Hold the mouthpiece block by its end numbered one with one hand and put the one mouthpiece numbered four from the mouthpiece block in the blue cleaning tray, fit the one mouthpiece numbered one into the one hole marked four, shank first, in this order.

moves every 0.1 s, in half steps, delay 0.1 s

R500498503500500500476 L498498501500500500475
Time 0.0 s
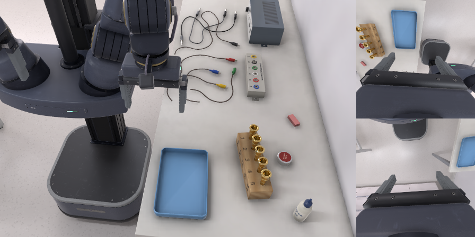C549 R403607373500600500599500490110e345559424 L486626368500600500401500510110e477557445

R505504507503504500500 L507502503
R513514511507510500500 L518508504500498500500
R523526518513516498500 L528512505
R535536524517524496500 L534516503499498498500
R540540528520528493500 L542518504499496498500
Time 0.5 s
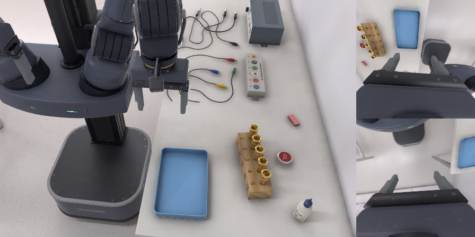C549 R408613376502600509597500478086e348560421 L492629368500600500400500509085e477557444

R541542530521528492500 L549522507
R542542529521528492500 L552524505500496500500
R544540528520528491500 L554524503500496500500
R545542529520528491500 L558526505500496500500
R544540528519528489500 L556526507
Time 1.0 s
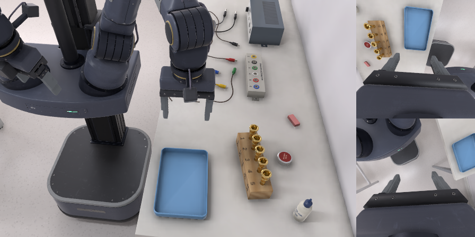C549 R421625384514595527588500452086e352562417 L507636369500600500400500505085e478558439

R544540528518530487500 L555524505499496498500
R544540528517530486500 L555524505
R546540526517528486500 L558526505499496498500
R546540524516528484500 L556528507500496500500
R546540524514528482500 L555528505500496500500
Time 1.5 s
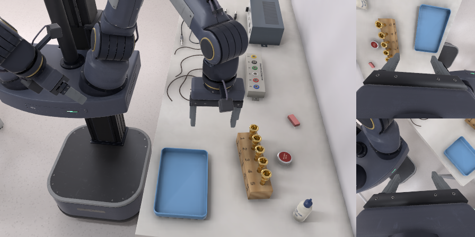C549 R434637390535587536571500430086e353564414 L523644370500600500400500502085e481560431

R545538525514528482500 L555528505499496498500
R546538524514530482500 L552528505499496498500
R546540524513530481500 L552530505500496500500
R545540522511528480500 L552532505500496500500
R547538521509528479500 L551534506499496498500
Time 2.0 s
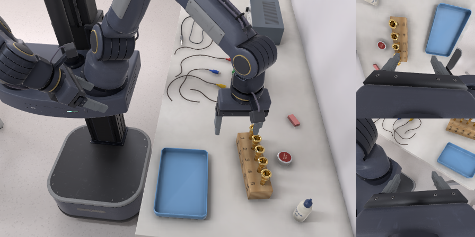C549 R448648396558574533549501413086e353567409 L538653371499600500400499498085e486565422

R547538521509528479500 L547536504
R544538520508528477500 L542536504499498498500
R543540519507528478500 L537534503500496500500
R542538517505526479500 L528528505
R535532514503522483500 L522526504
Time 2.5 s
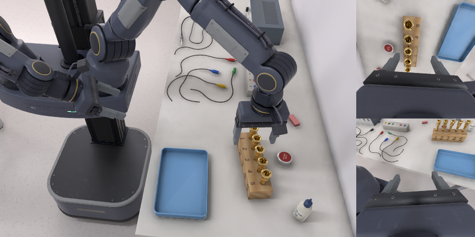C549 R461660401579558520524501403086e352579396 L550663372499600500400499495085e493572415

R523522511501516487500 L516520501499498498500
R513512508500510490500 L510514503
L502504503
hold
R500498503
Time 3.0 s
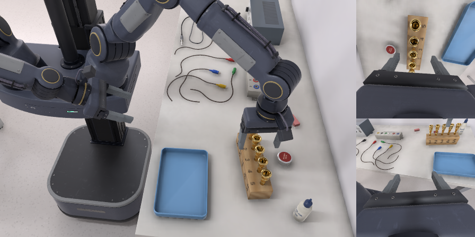C549 R464663402584553514516500401086e349590387 L552667372500600500400500494085e495575414

hold
hold
hold
R497498502 L497494502
hold
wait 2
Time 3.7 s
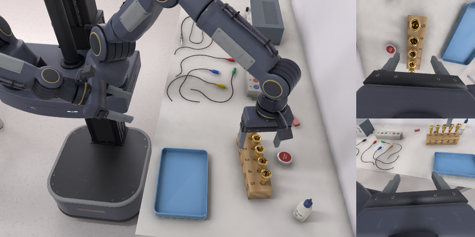C549 R464663402584553514516500401086e349590387 L552666372500600500400500494085e495574414

L497514502
L498534501
L500554500
L501564502
L501564502
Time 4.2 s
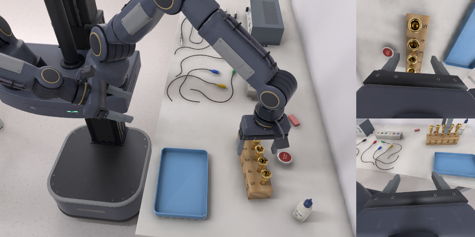C549 R464663402584553514516500401086e349590387 L552677371500600500400500494085e497578411

L498558501
R498498504 L498546501
L500530503
L498514501
hold
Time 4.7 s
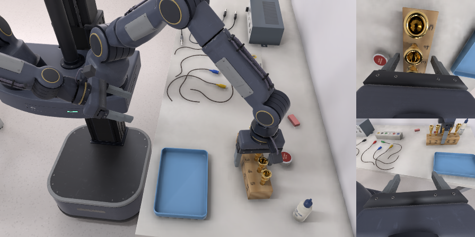C549 R464663402584553514516500401086e349590387 L553689371500600500400500494085e500583408

hold
L500496503500500500460
L500498503500500500460
L498498501500500500460
hold
L497498502500500500460
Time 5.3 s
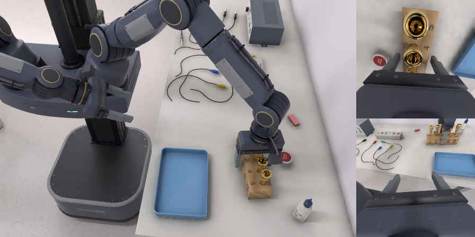C549 R464663402584553514516500401086e349590387 L553689371500600500400500494068e500583407

L498498504500500500460
L497498502500500500490
L497498502500500500490
L497498502500500500490
hold
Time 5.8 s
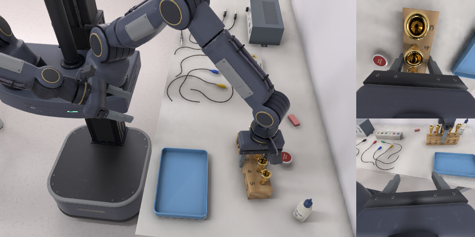C549 R464663402584553514516500401086e349590387 L553689371500600500400500494060e500583408

hold
hold
L500498503
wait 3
L498476504
L496458505500496500500
L489452513499484498500
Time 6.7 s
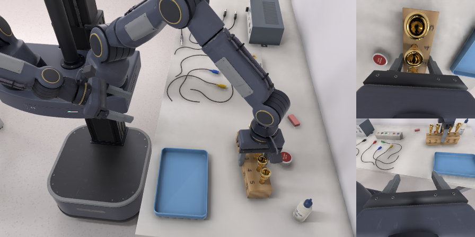C549 R464663402584553514516500401086e349590387 L552685372499600500400499493060e499581409

L480458527499474498500
L474472533499468498500
L474486533500466500500
L474494533500464500500
L474494533500466500500
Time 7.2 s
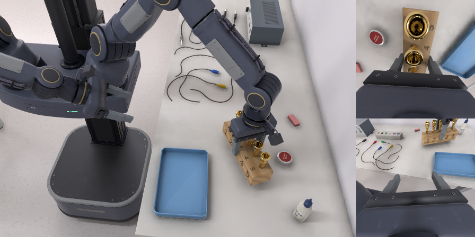C549 R464663402584553514516500401086e349590387 L546681380500600500407500463059e494574414

L473492534500466500500
L472492532500466500500
L472492532500466500500
L469492532500464500500
L469494532501464502500
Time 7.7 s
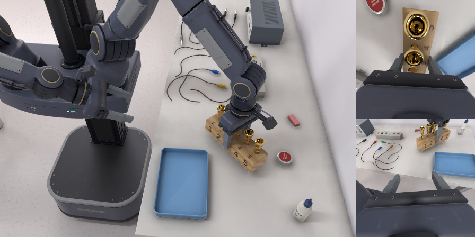C549 R464663402584553514516500401086e349590387 L539681388501600500424500435059e489568418

L465494530501466502500
L465494530500466500500
L462492529500466500500
L461492528500466500500
L460494526500466500500
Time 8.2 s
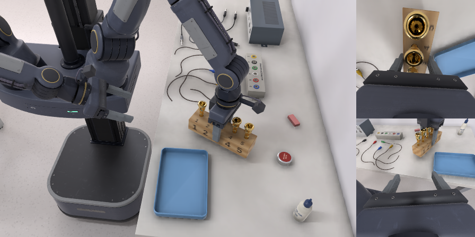C549 R464663402584553514516500401086e349590387 L529681396500600500450500413060e484564424

L460494526500466500500
L457494526501466502500
L455494527501466502500
R498500501 L454492525500466500500
R504512502 L453492524500466500500
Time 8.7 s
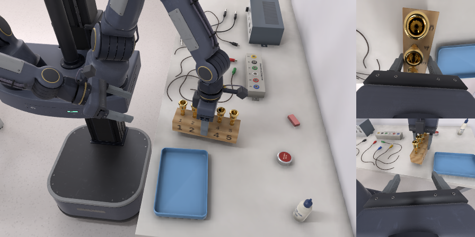C549 R464663402584553514516500401086e349590387 L517681403500600500482500402060e480560431

R510524503 L453494524500466500500
R513532505 L456496524500464500500
R513534505 L457498523500466500500
R513536505 L467512519501476502500
R512536504 L478528511501486502500
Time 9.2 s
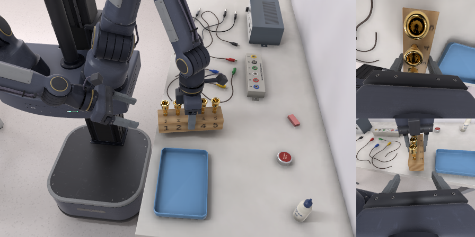C549 R468672403584553514516500401086e353600381 L506683408500600500512500401060e478558438

R512534504 L487530506500492500500
R510524503 L495520503
R503512505 L499508506500500500500
L500498503
hold
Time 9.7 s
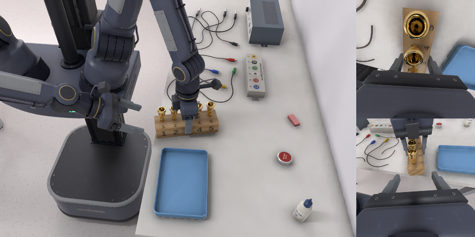C549 R470678403584553514516500401086e356607378 L505689409500600500516500401060e479559431

hold
R515508504 L498502501500500500525
R533520508
R553534509500502500500
R563538509
R560536512
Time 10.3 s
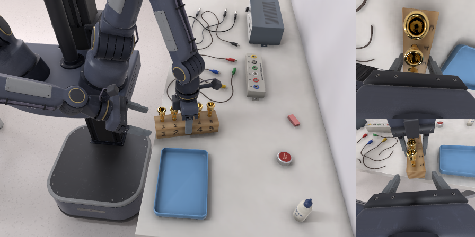C549 R479684405584553514516500401086e367615378 L505689409500600500516500401075e479560430

R549530510 L498494504
R539524509 L501482504499500506500
R527516507500500500460 L502468503498500514500
R515508504500500500460 L505450504498500521500
R504502502500500500460 L507436507497500527463
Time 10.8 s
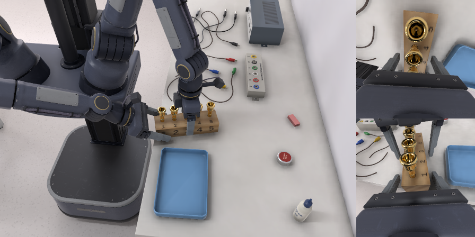C549 R491691406584553514516500401085e377621379 L506685409493600499516500401085e479558437

R498498501500500500460 L509440506495500531500
R498496501500500500460 L509450506493500532500
R498498501500500500490 L509460506494500533500
R498496501500500500490 L509466506496500532500
R498496501500500500490 L511468505496500532500
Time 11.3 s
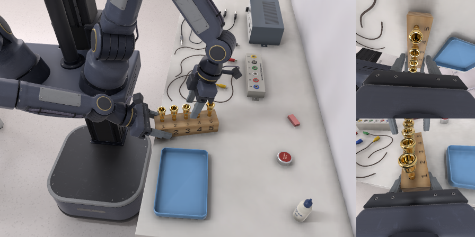C549 R491691406584553513516500401060e377621379 L509671410465593495516500401047e480559435

L512468506494500533500
L509472506494500529500
L509474506494500526500
L506478505496500522500e525524463
L503486505499500516500
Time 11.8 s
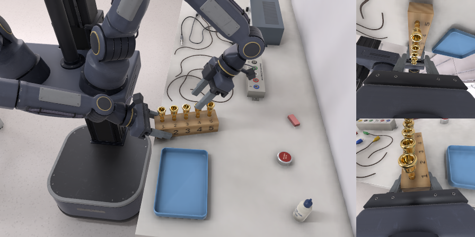C549 R491691406584553514516500401060e377621379 L512663411440580490515499401048e488566424

L500492503
hold
hold
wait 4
L498500504
hold
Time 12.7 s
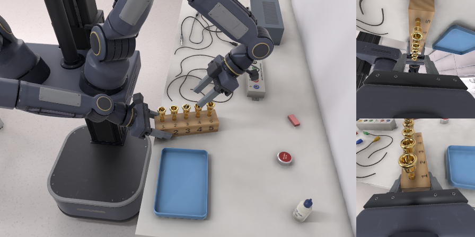C549 R491691406583553514516500401060e377621379 L512662411437577490515500401048e489567422

L500498503
hold
hold
L497512502
L495526503
L495536503
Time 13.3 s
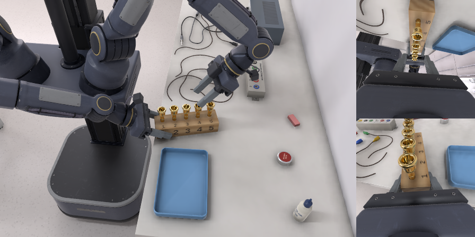C549 R491691406583553514516500401060e377621379 L512664412437577490516500401048e490568421

L497536502500498500500
L498532504
L496526505
L498514504
hold
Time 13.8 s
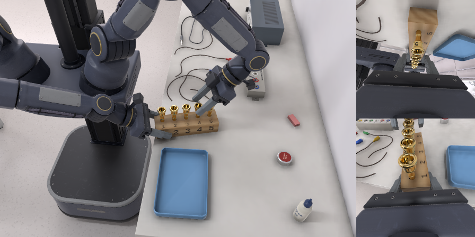C549 R491691406583553514516500401060e377621379 L512673412436577490516500401048e494572417

hold
L497498502500500500460
L497498502500500500460
L498498501500500500460
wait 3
L497498502500500500460
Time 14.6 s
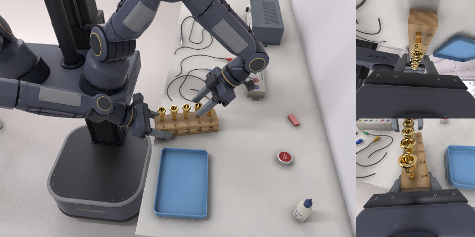C549 R491691406583553514516500401060e377621379 L512673412436577490516501401031e494572417

L497498502500500500469
hold
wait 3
L500476503
L500452503
L498434501499500498500
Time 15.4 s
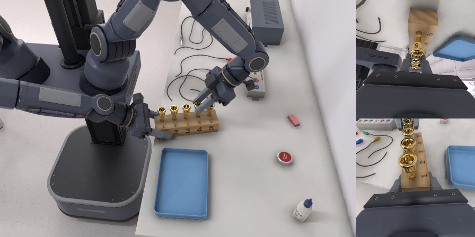C549 R491691406583553514516500401060e377621379 L512670412436577490516501401026e492570420

L497426500499500498500
R497496502 L496430491501496492500
L497440478503490483500
L492472469505486477500
L492500461507484473500
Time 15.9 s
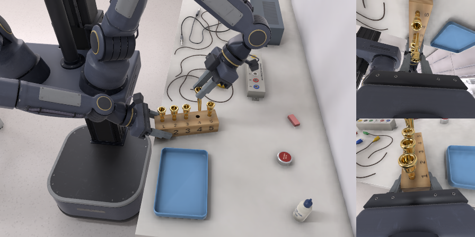C549 R491691406583553513516500401060e377621379 L512653408445583488522500402026e480559435

L493514459508484470500
L494516460508484470500
L492514461508482470500
L492514461511482470500
L492514461512484469500
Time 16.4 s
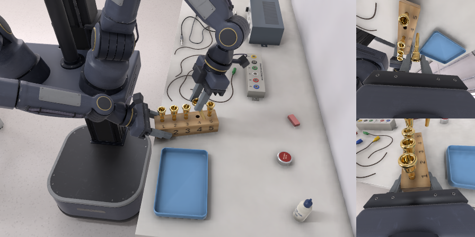C549 R491691406583553513516500401060e377621379 L510657397472595490537501407026e477557445

L493514463514484471500
L493512463512482472500
L493512463513482474500
L492512464516482474500
L491512463517482473500
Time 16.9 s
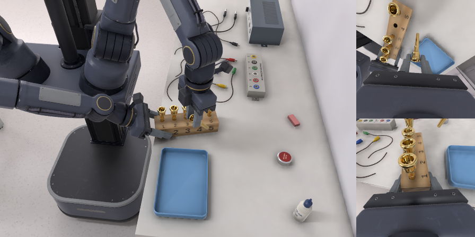C549 R491691406583553513516500401060e377621379 L508662386499600501552501414026e477557440

L492512464517482473500
L491510467517484473500
L490510465519484474500
L490510465519482474500
L490510465520482476500
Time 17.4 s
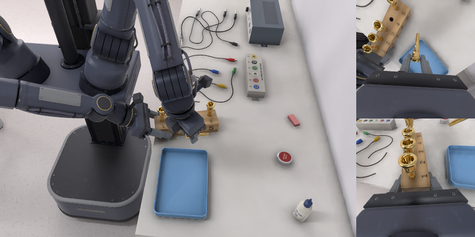C549 R491691406583553513516500401060e377621380 L506665375523595520565501424026e473561419

L490508468521484478500
L490510468523484477500
L488512466523482477500
L487520468522484479500
L488530472520486483500
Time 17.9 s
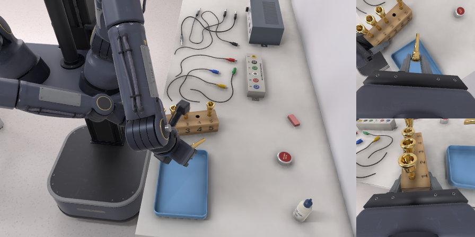C549 R491691406583553513516500401060e377621380 L504669365537582544577500436026e464572395

L493536483515490490500
L497534495507496495500
L497520500
hold
hold
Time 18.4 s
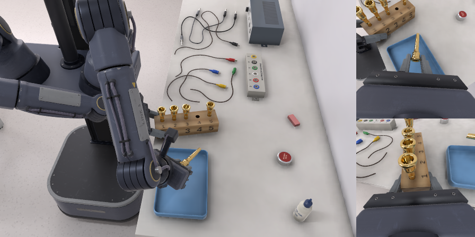C549 R491691406583553513516500401060e377621380 L503677362540574554581500441026e461580385

hold
hold
L498512501
L498528501
L500540503
L500544503
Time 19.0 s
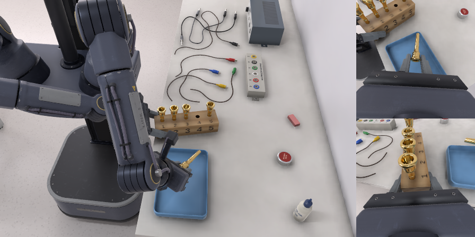C549 R491691406583553513516500401060e377621380 L503682361539574554580500441026e461584383

L497534502
L497524502
L498518501
L498514501500500500522
L500508503
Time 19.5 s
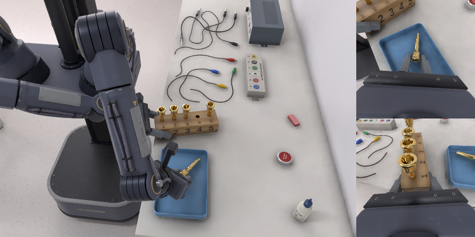C549 R491691406583553513516500401060e377621380 L503690361539575554580500441026e461588379

hold
hold
hold
hold
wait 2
L498476501
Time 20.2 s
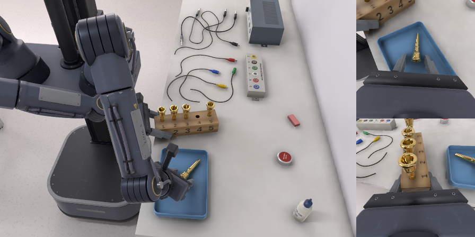C549 R491691406583553513516500401060e377621380 L503691362539574554580500441048e461588379

L497452502
L498428504
L496416505498502501500
L493420515490506507500
L491430526482510513500
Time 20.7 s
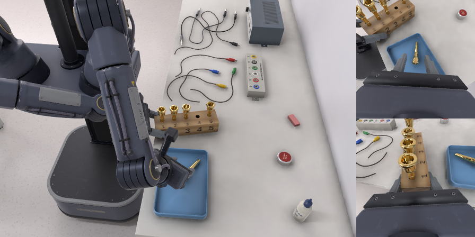C549 R491691406583553514516500401060e377621380 L502673363539577550579500439048e461576390

L490456531478514518500
L489480533478516521500
L488490531478516521500
L486492532478516521500
L484490533479518522500
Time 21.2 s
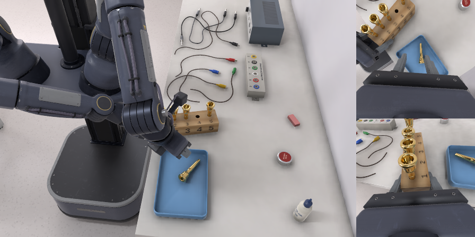C549 R491691406583553513516500401060e377621380 L499667371528592527569500428048e469562414

L484490533480516524500
L484488533480516524500
L486488535482516523500
L484488536483516524500
L484488536483516527500
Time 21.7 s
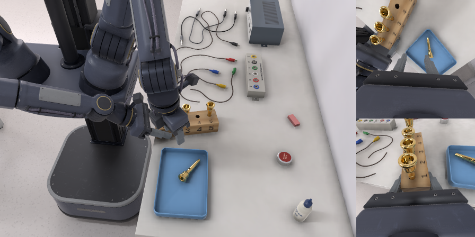C549 R491691406583553513516500401060e377621379 L495664380509599506556500417048e476557437

L484488536483516527500
L484488536485516528500
L482486537487516526500
L482486537487516526500
L482486537486518529500
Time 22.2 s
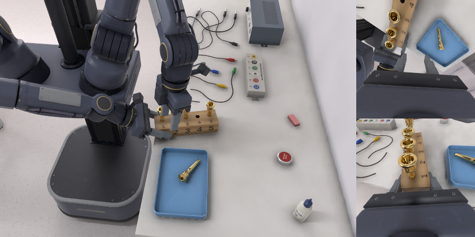C549 R491691406583553513516500401060e377621379 L491661390483598492543500410048e477557453

L482486537488518528500
L482484540489518530500
L482484540490516531500
L483484539491516529500
L482486540491518529500
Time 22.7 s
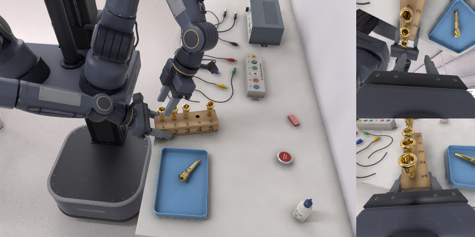C549 R491691406583553513516500401060e377621379 L487657400455588487528500404048e476558458

L482496540494518529500
L484508536495516528500
L490520524497510517500
L495528513499504508500
L497520507
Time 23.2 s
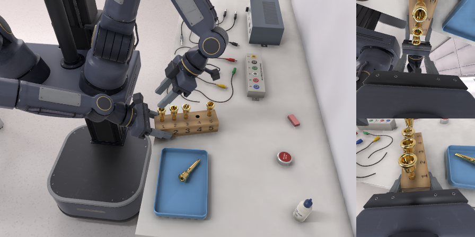C549 R491691406583553513516500401060e377621379 L484661407437577489517500401048e477557442

L498506504
hold
hold
L497512500
L497528500
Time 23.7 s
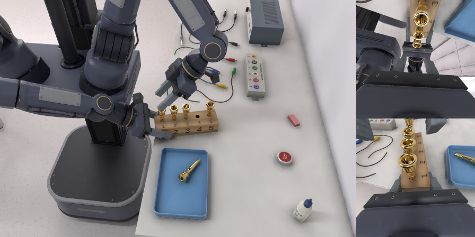C549 R491691406583554513516500401060e377621380 L484663407437577489517500401048e477558438

L497536502
L497538502
L497532502
L498526501
L498514501
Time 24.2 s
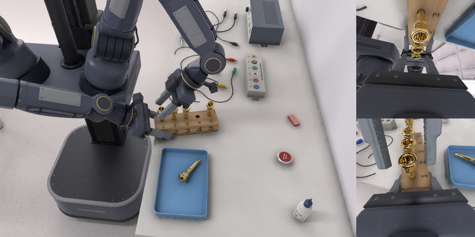C549 R491691406583553513516500401060e377621379 L484672407437577490516500401048e479561424

hold
L498498504
L498498504500500500460
L498498501500500500460
L498498501500500500460
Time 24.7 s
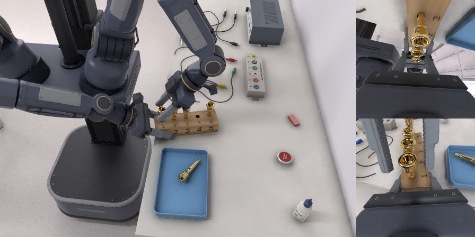C549 R491691406583553513516500401060e377621379 L484673407437577490517500401048e480562423

hold
hold
hold
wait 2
L498498501499500498464
hold
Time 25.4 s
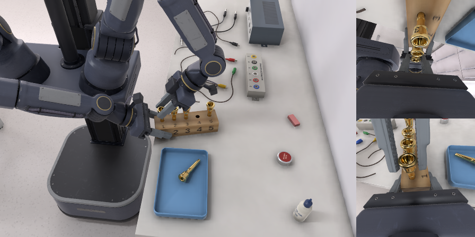C549 R491691406583553513516500401060e377621379 L484673407437577490517500401026e479562423

hold
hold
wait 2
L500478503
L500458503
L498444504
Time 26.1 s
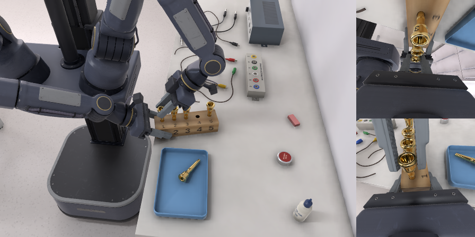C549 R491691406583554514516500401060e377620380 L484670407437577489517500401026e478559430

L497436502
L501422502
L510412503
L539428509
L568452513
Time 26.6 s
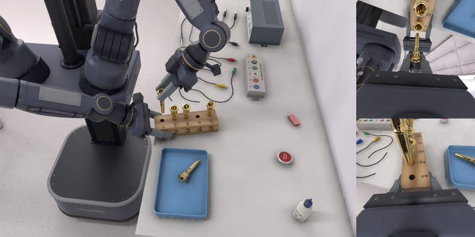C549 R491691406583554513516500401060e377621380 L486650408437577489517500401026e477557456

L586478515
L592498516
L581526514
L561552513
L533562511
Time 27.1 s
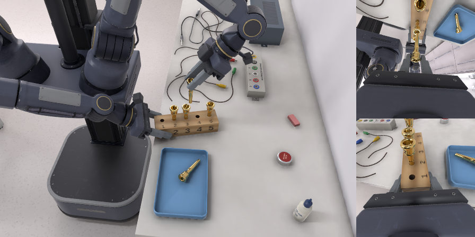C549 R491691406583553514516500401060e377621379 L509650411437577489517500401026e482563421

R500496503 L509558506
L500544503
L498530501
L498516504500500500500
hold
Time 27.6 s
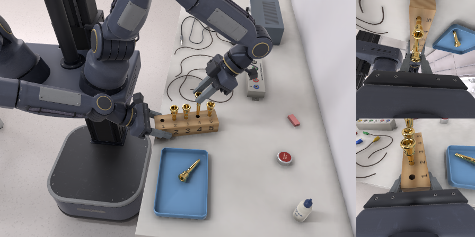C549 R491691406583554513516500401060e377621380 L512663412437577490517500401026e487569413

hold
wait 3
L498500501
L497502500
L498506501
L498508501
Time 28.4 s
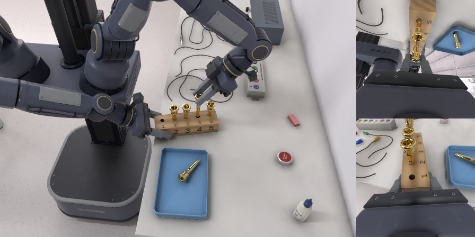C549 R491691406583554513516500401060e377621380 L512663411437577489516500401026e487570413

L500508503
L500508503
L497508502
L497508502
L498508501
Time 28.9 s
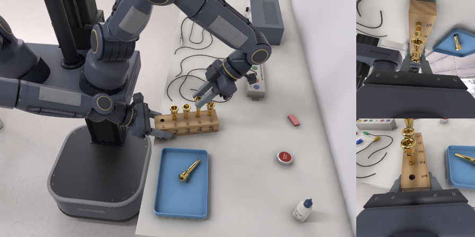C549 R491691406583554513516500401060e377621380 L512666412437577490516500401026e489572411

L498508501
L498508501
L498510501
L498510501
L497508502
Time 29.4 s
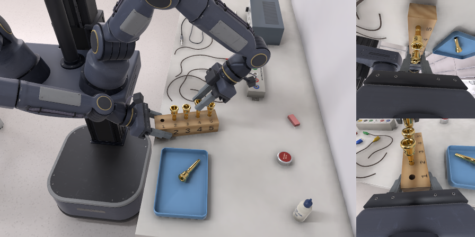C549 R491691406583554513516500401060e377621380 L512670411437577490516500401026e490573410

L497508502
L500508503
L500508503
L498508501
hold
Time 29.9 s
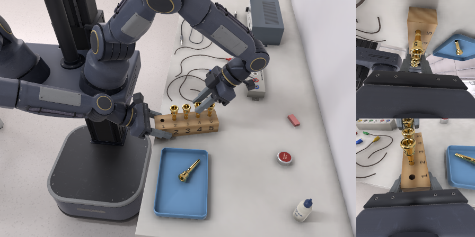C549 R491691406583554513516500401060e377621380 L512672412437577490516500401026e491575408

hold
hold
L497498502500500500540
L497498502500500500540
L498498501500500500540
L498498501500500500540
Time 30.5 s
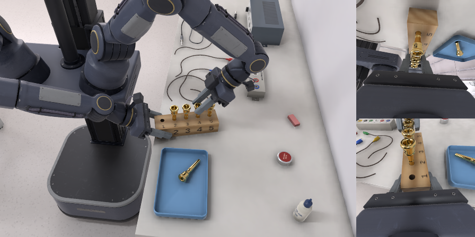C549 R491691406583554513516500401060e377621380 L512673411437577490516501401042e491575408

L500498503500500500540
L498498504500500500528
hold
hold
L498500501499500496500
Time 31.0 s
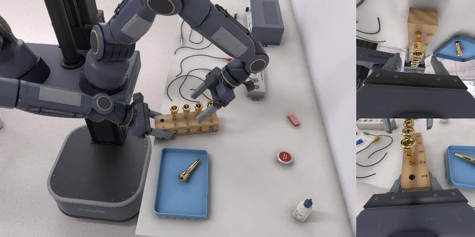C549 R491691406583554513516500401060e377621380 L512673412437577490516501401085e491575408

L496504501500500490500
R497496502499500498526 L493508500502500482500
L492510499504500475500
L489510498505500472500
R498496501 L490512500504500470500
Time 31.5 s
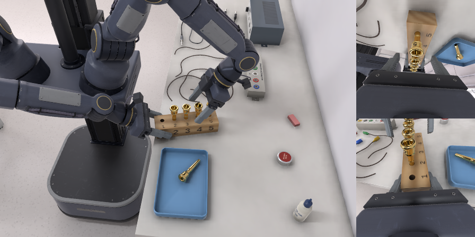C549 R491690407584553513516500401075e377621379 L510676411451587492516500401085e484568412

L492512499504500470500
L492510499505500472500
R490494500 L490512497506500471500
R474486499 L490514497505500469500
R458472496 L490516500505500472500e470486514
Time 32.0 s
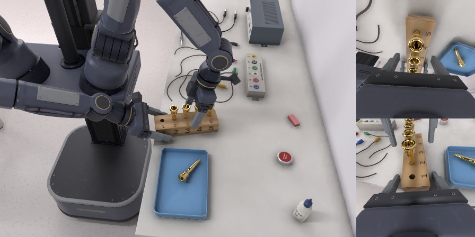C549 R489689406584553513516500401086e374620379 L508680410477597496517500401085e474560422

R441460493 L491518501504500475500e473494497
R430454488 L493522500505500477500
R424452490 L493522500504500478500
R423450491 L496522501502500482500
R421450490 L496526501500500490500
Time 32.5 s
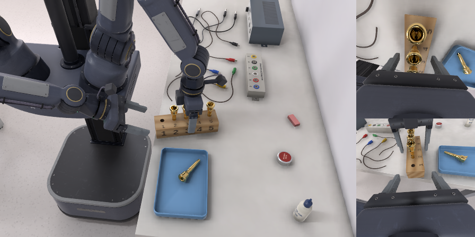C549 R470677403584553513515499401086e355607378 L506686409498600500517500401085e468560418

R440462491 L497522502
R474482499
L498500501
hold
R498500501 L498498501502500499460
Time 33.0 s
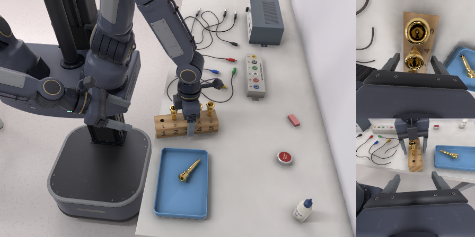C549 R462672402584553513516500401086e348601381 L506689409499600500517500401085e470561416

L500498503502500499460
L498498501500500500460
L498498501499500498460
L498498501499500498460
L498498501500500500490
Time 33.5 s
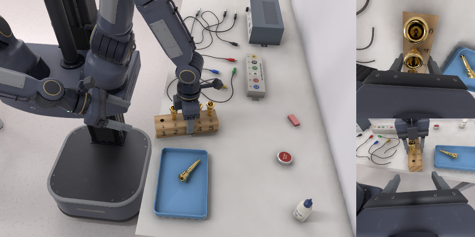C549 R462672402584553513516500401086e347601381 L506689409500600500517500401060e470561416

L498498501500500500490
L498498501498500501490
hold
L500498503500500500500
hold
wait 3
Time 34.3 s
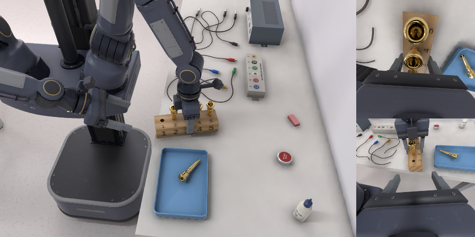C549 R462672402584553513516500401086e347601381 L506689409500600500516500401060e470561416

hold
L498498501
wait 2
R487492499 L500478500
R473484497 L503458498500504500500
R462476498 L516456491500516500500
R456472497 L533464484500528500500
R465478496 L541478478500532500500
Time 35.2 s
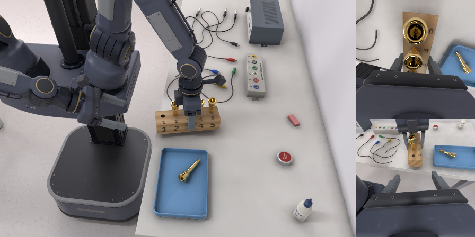C549 R456668401584553513516499401086e340595384 L509682408500600500508500400060e467559421

R474484499 L544490476499534498500
R486492500 L543496477499536498500
L543494477500536500500
L543494477500534500500
L541494478499534498500
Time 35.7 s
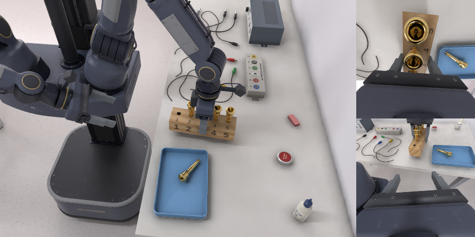C549 R452666400584553513516500401086e337592386 L521681401499600500475500403060e474563416

L541494475499536498500
L537494476499534498500
L536494474499534498500
L535494473499534498500
L535494473499534498500
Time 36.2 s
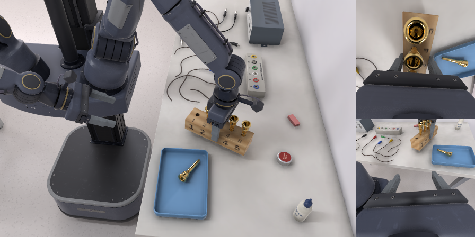C549 R452666400584553513516500401086e337592386 L532681393500600500444500417060e480567411

L532494472499534498500
L531494471499534498500
L528492470500536500500
L526492471502536499500
L527494469499534498500
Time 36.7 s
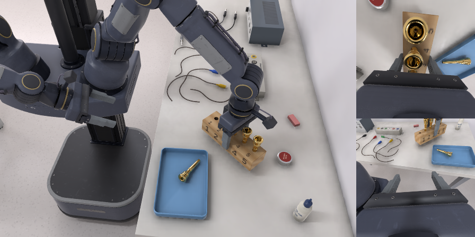C549 R452666400584553513516500401086e337592386 L541681385500600500419500441060e486573407

L524494468499534498500
L524494468499534498500
L522494469499534498500
L522492469499534498500
L521492468500536500500
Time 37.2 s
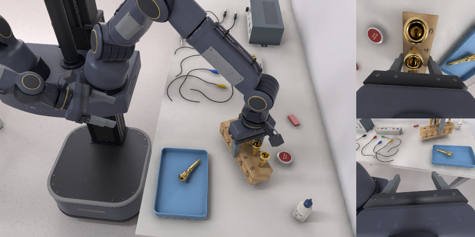C549 R452666400584553513516500401086e337592386 L548682376500600500404500471060e490578403

L521496471499532498500
L514514478499524498500
L510528486499516498500
L504530495
L500522500498502501500
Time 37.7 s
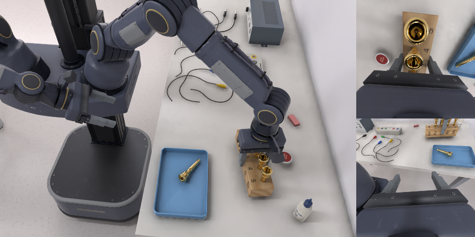C549 R452666400584553513516500401086e337592386 L553687369501600500400501494060e495585399

hold
L500498503
hold
hold
L498494501
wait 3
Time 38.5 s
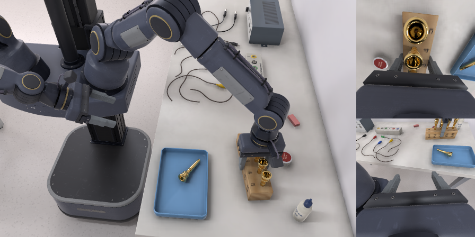C549 R452666400584553513516500401086e337592386 L553689369500600500400500494060e495585399

hold
hold
hold
hold
L498498501500500500525
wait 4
L498498504
L498494504
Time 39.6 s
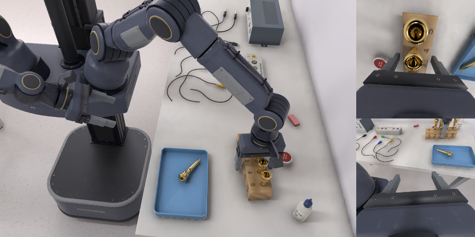C549 R452666400584553513516500401086e337592386 L553689369500600500400500494085e495586399

L498480504
L498460501
L498436501
L500418503
L498408501
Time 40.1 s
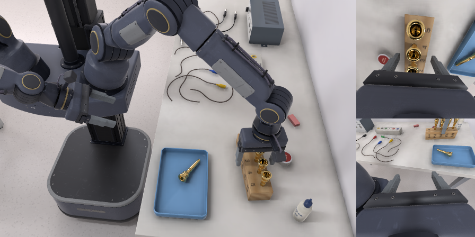C549 R452666400584553513516500401086e337592386 L553679369500600500400500494085e492580403

L497408502
L498410501
L500420503
L498440504
L497460502
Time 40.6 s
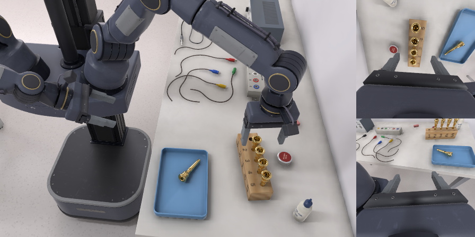C549 R452666400584553513516500401086e337592386 L553656369500600500400500494085e489573409

L498478501
hold
hold
hold
hold
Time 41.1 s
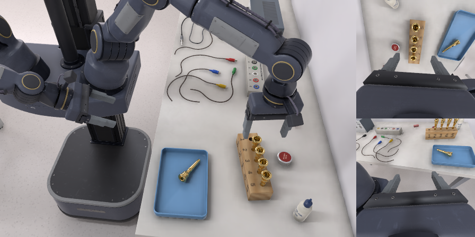C549 R452666400584553513516500401086e337592386 L553652369500600500400500494085e488573410

hold
hold
hold
hold
hold
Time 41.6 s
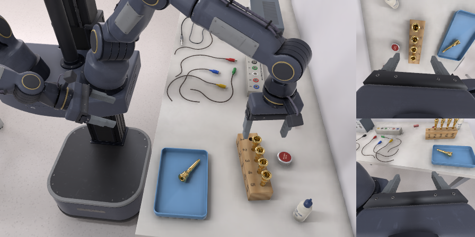C549 R452666400584553513516500401086e337592386 L553652369500600500400500494085e488573410

done
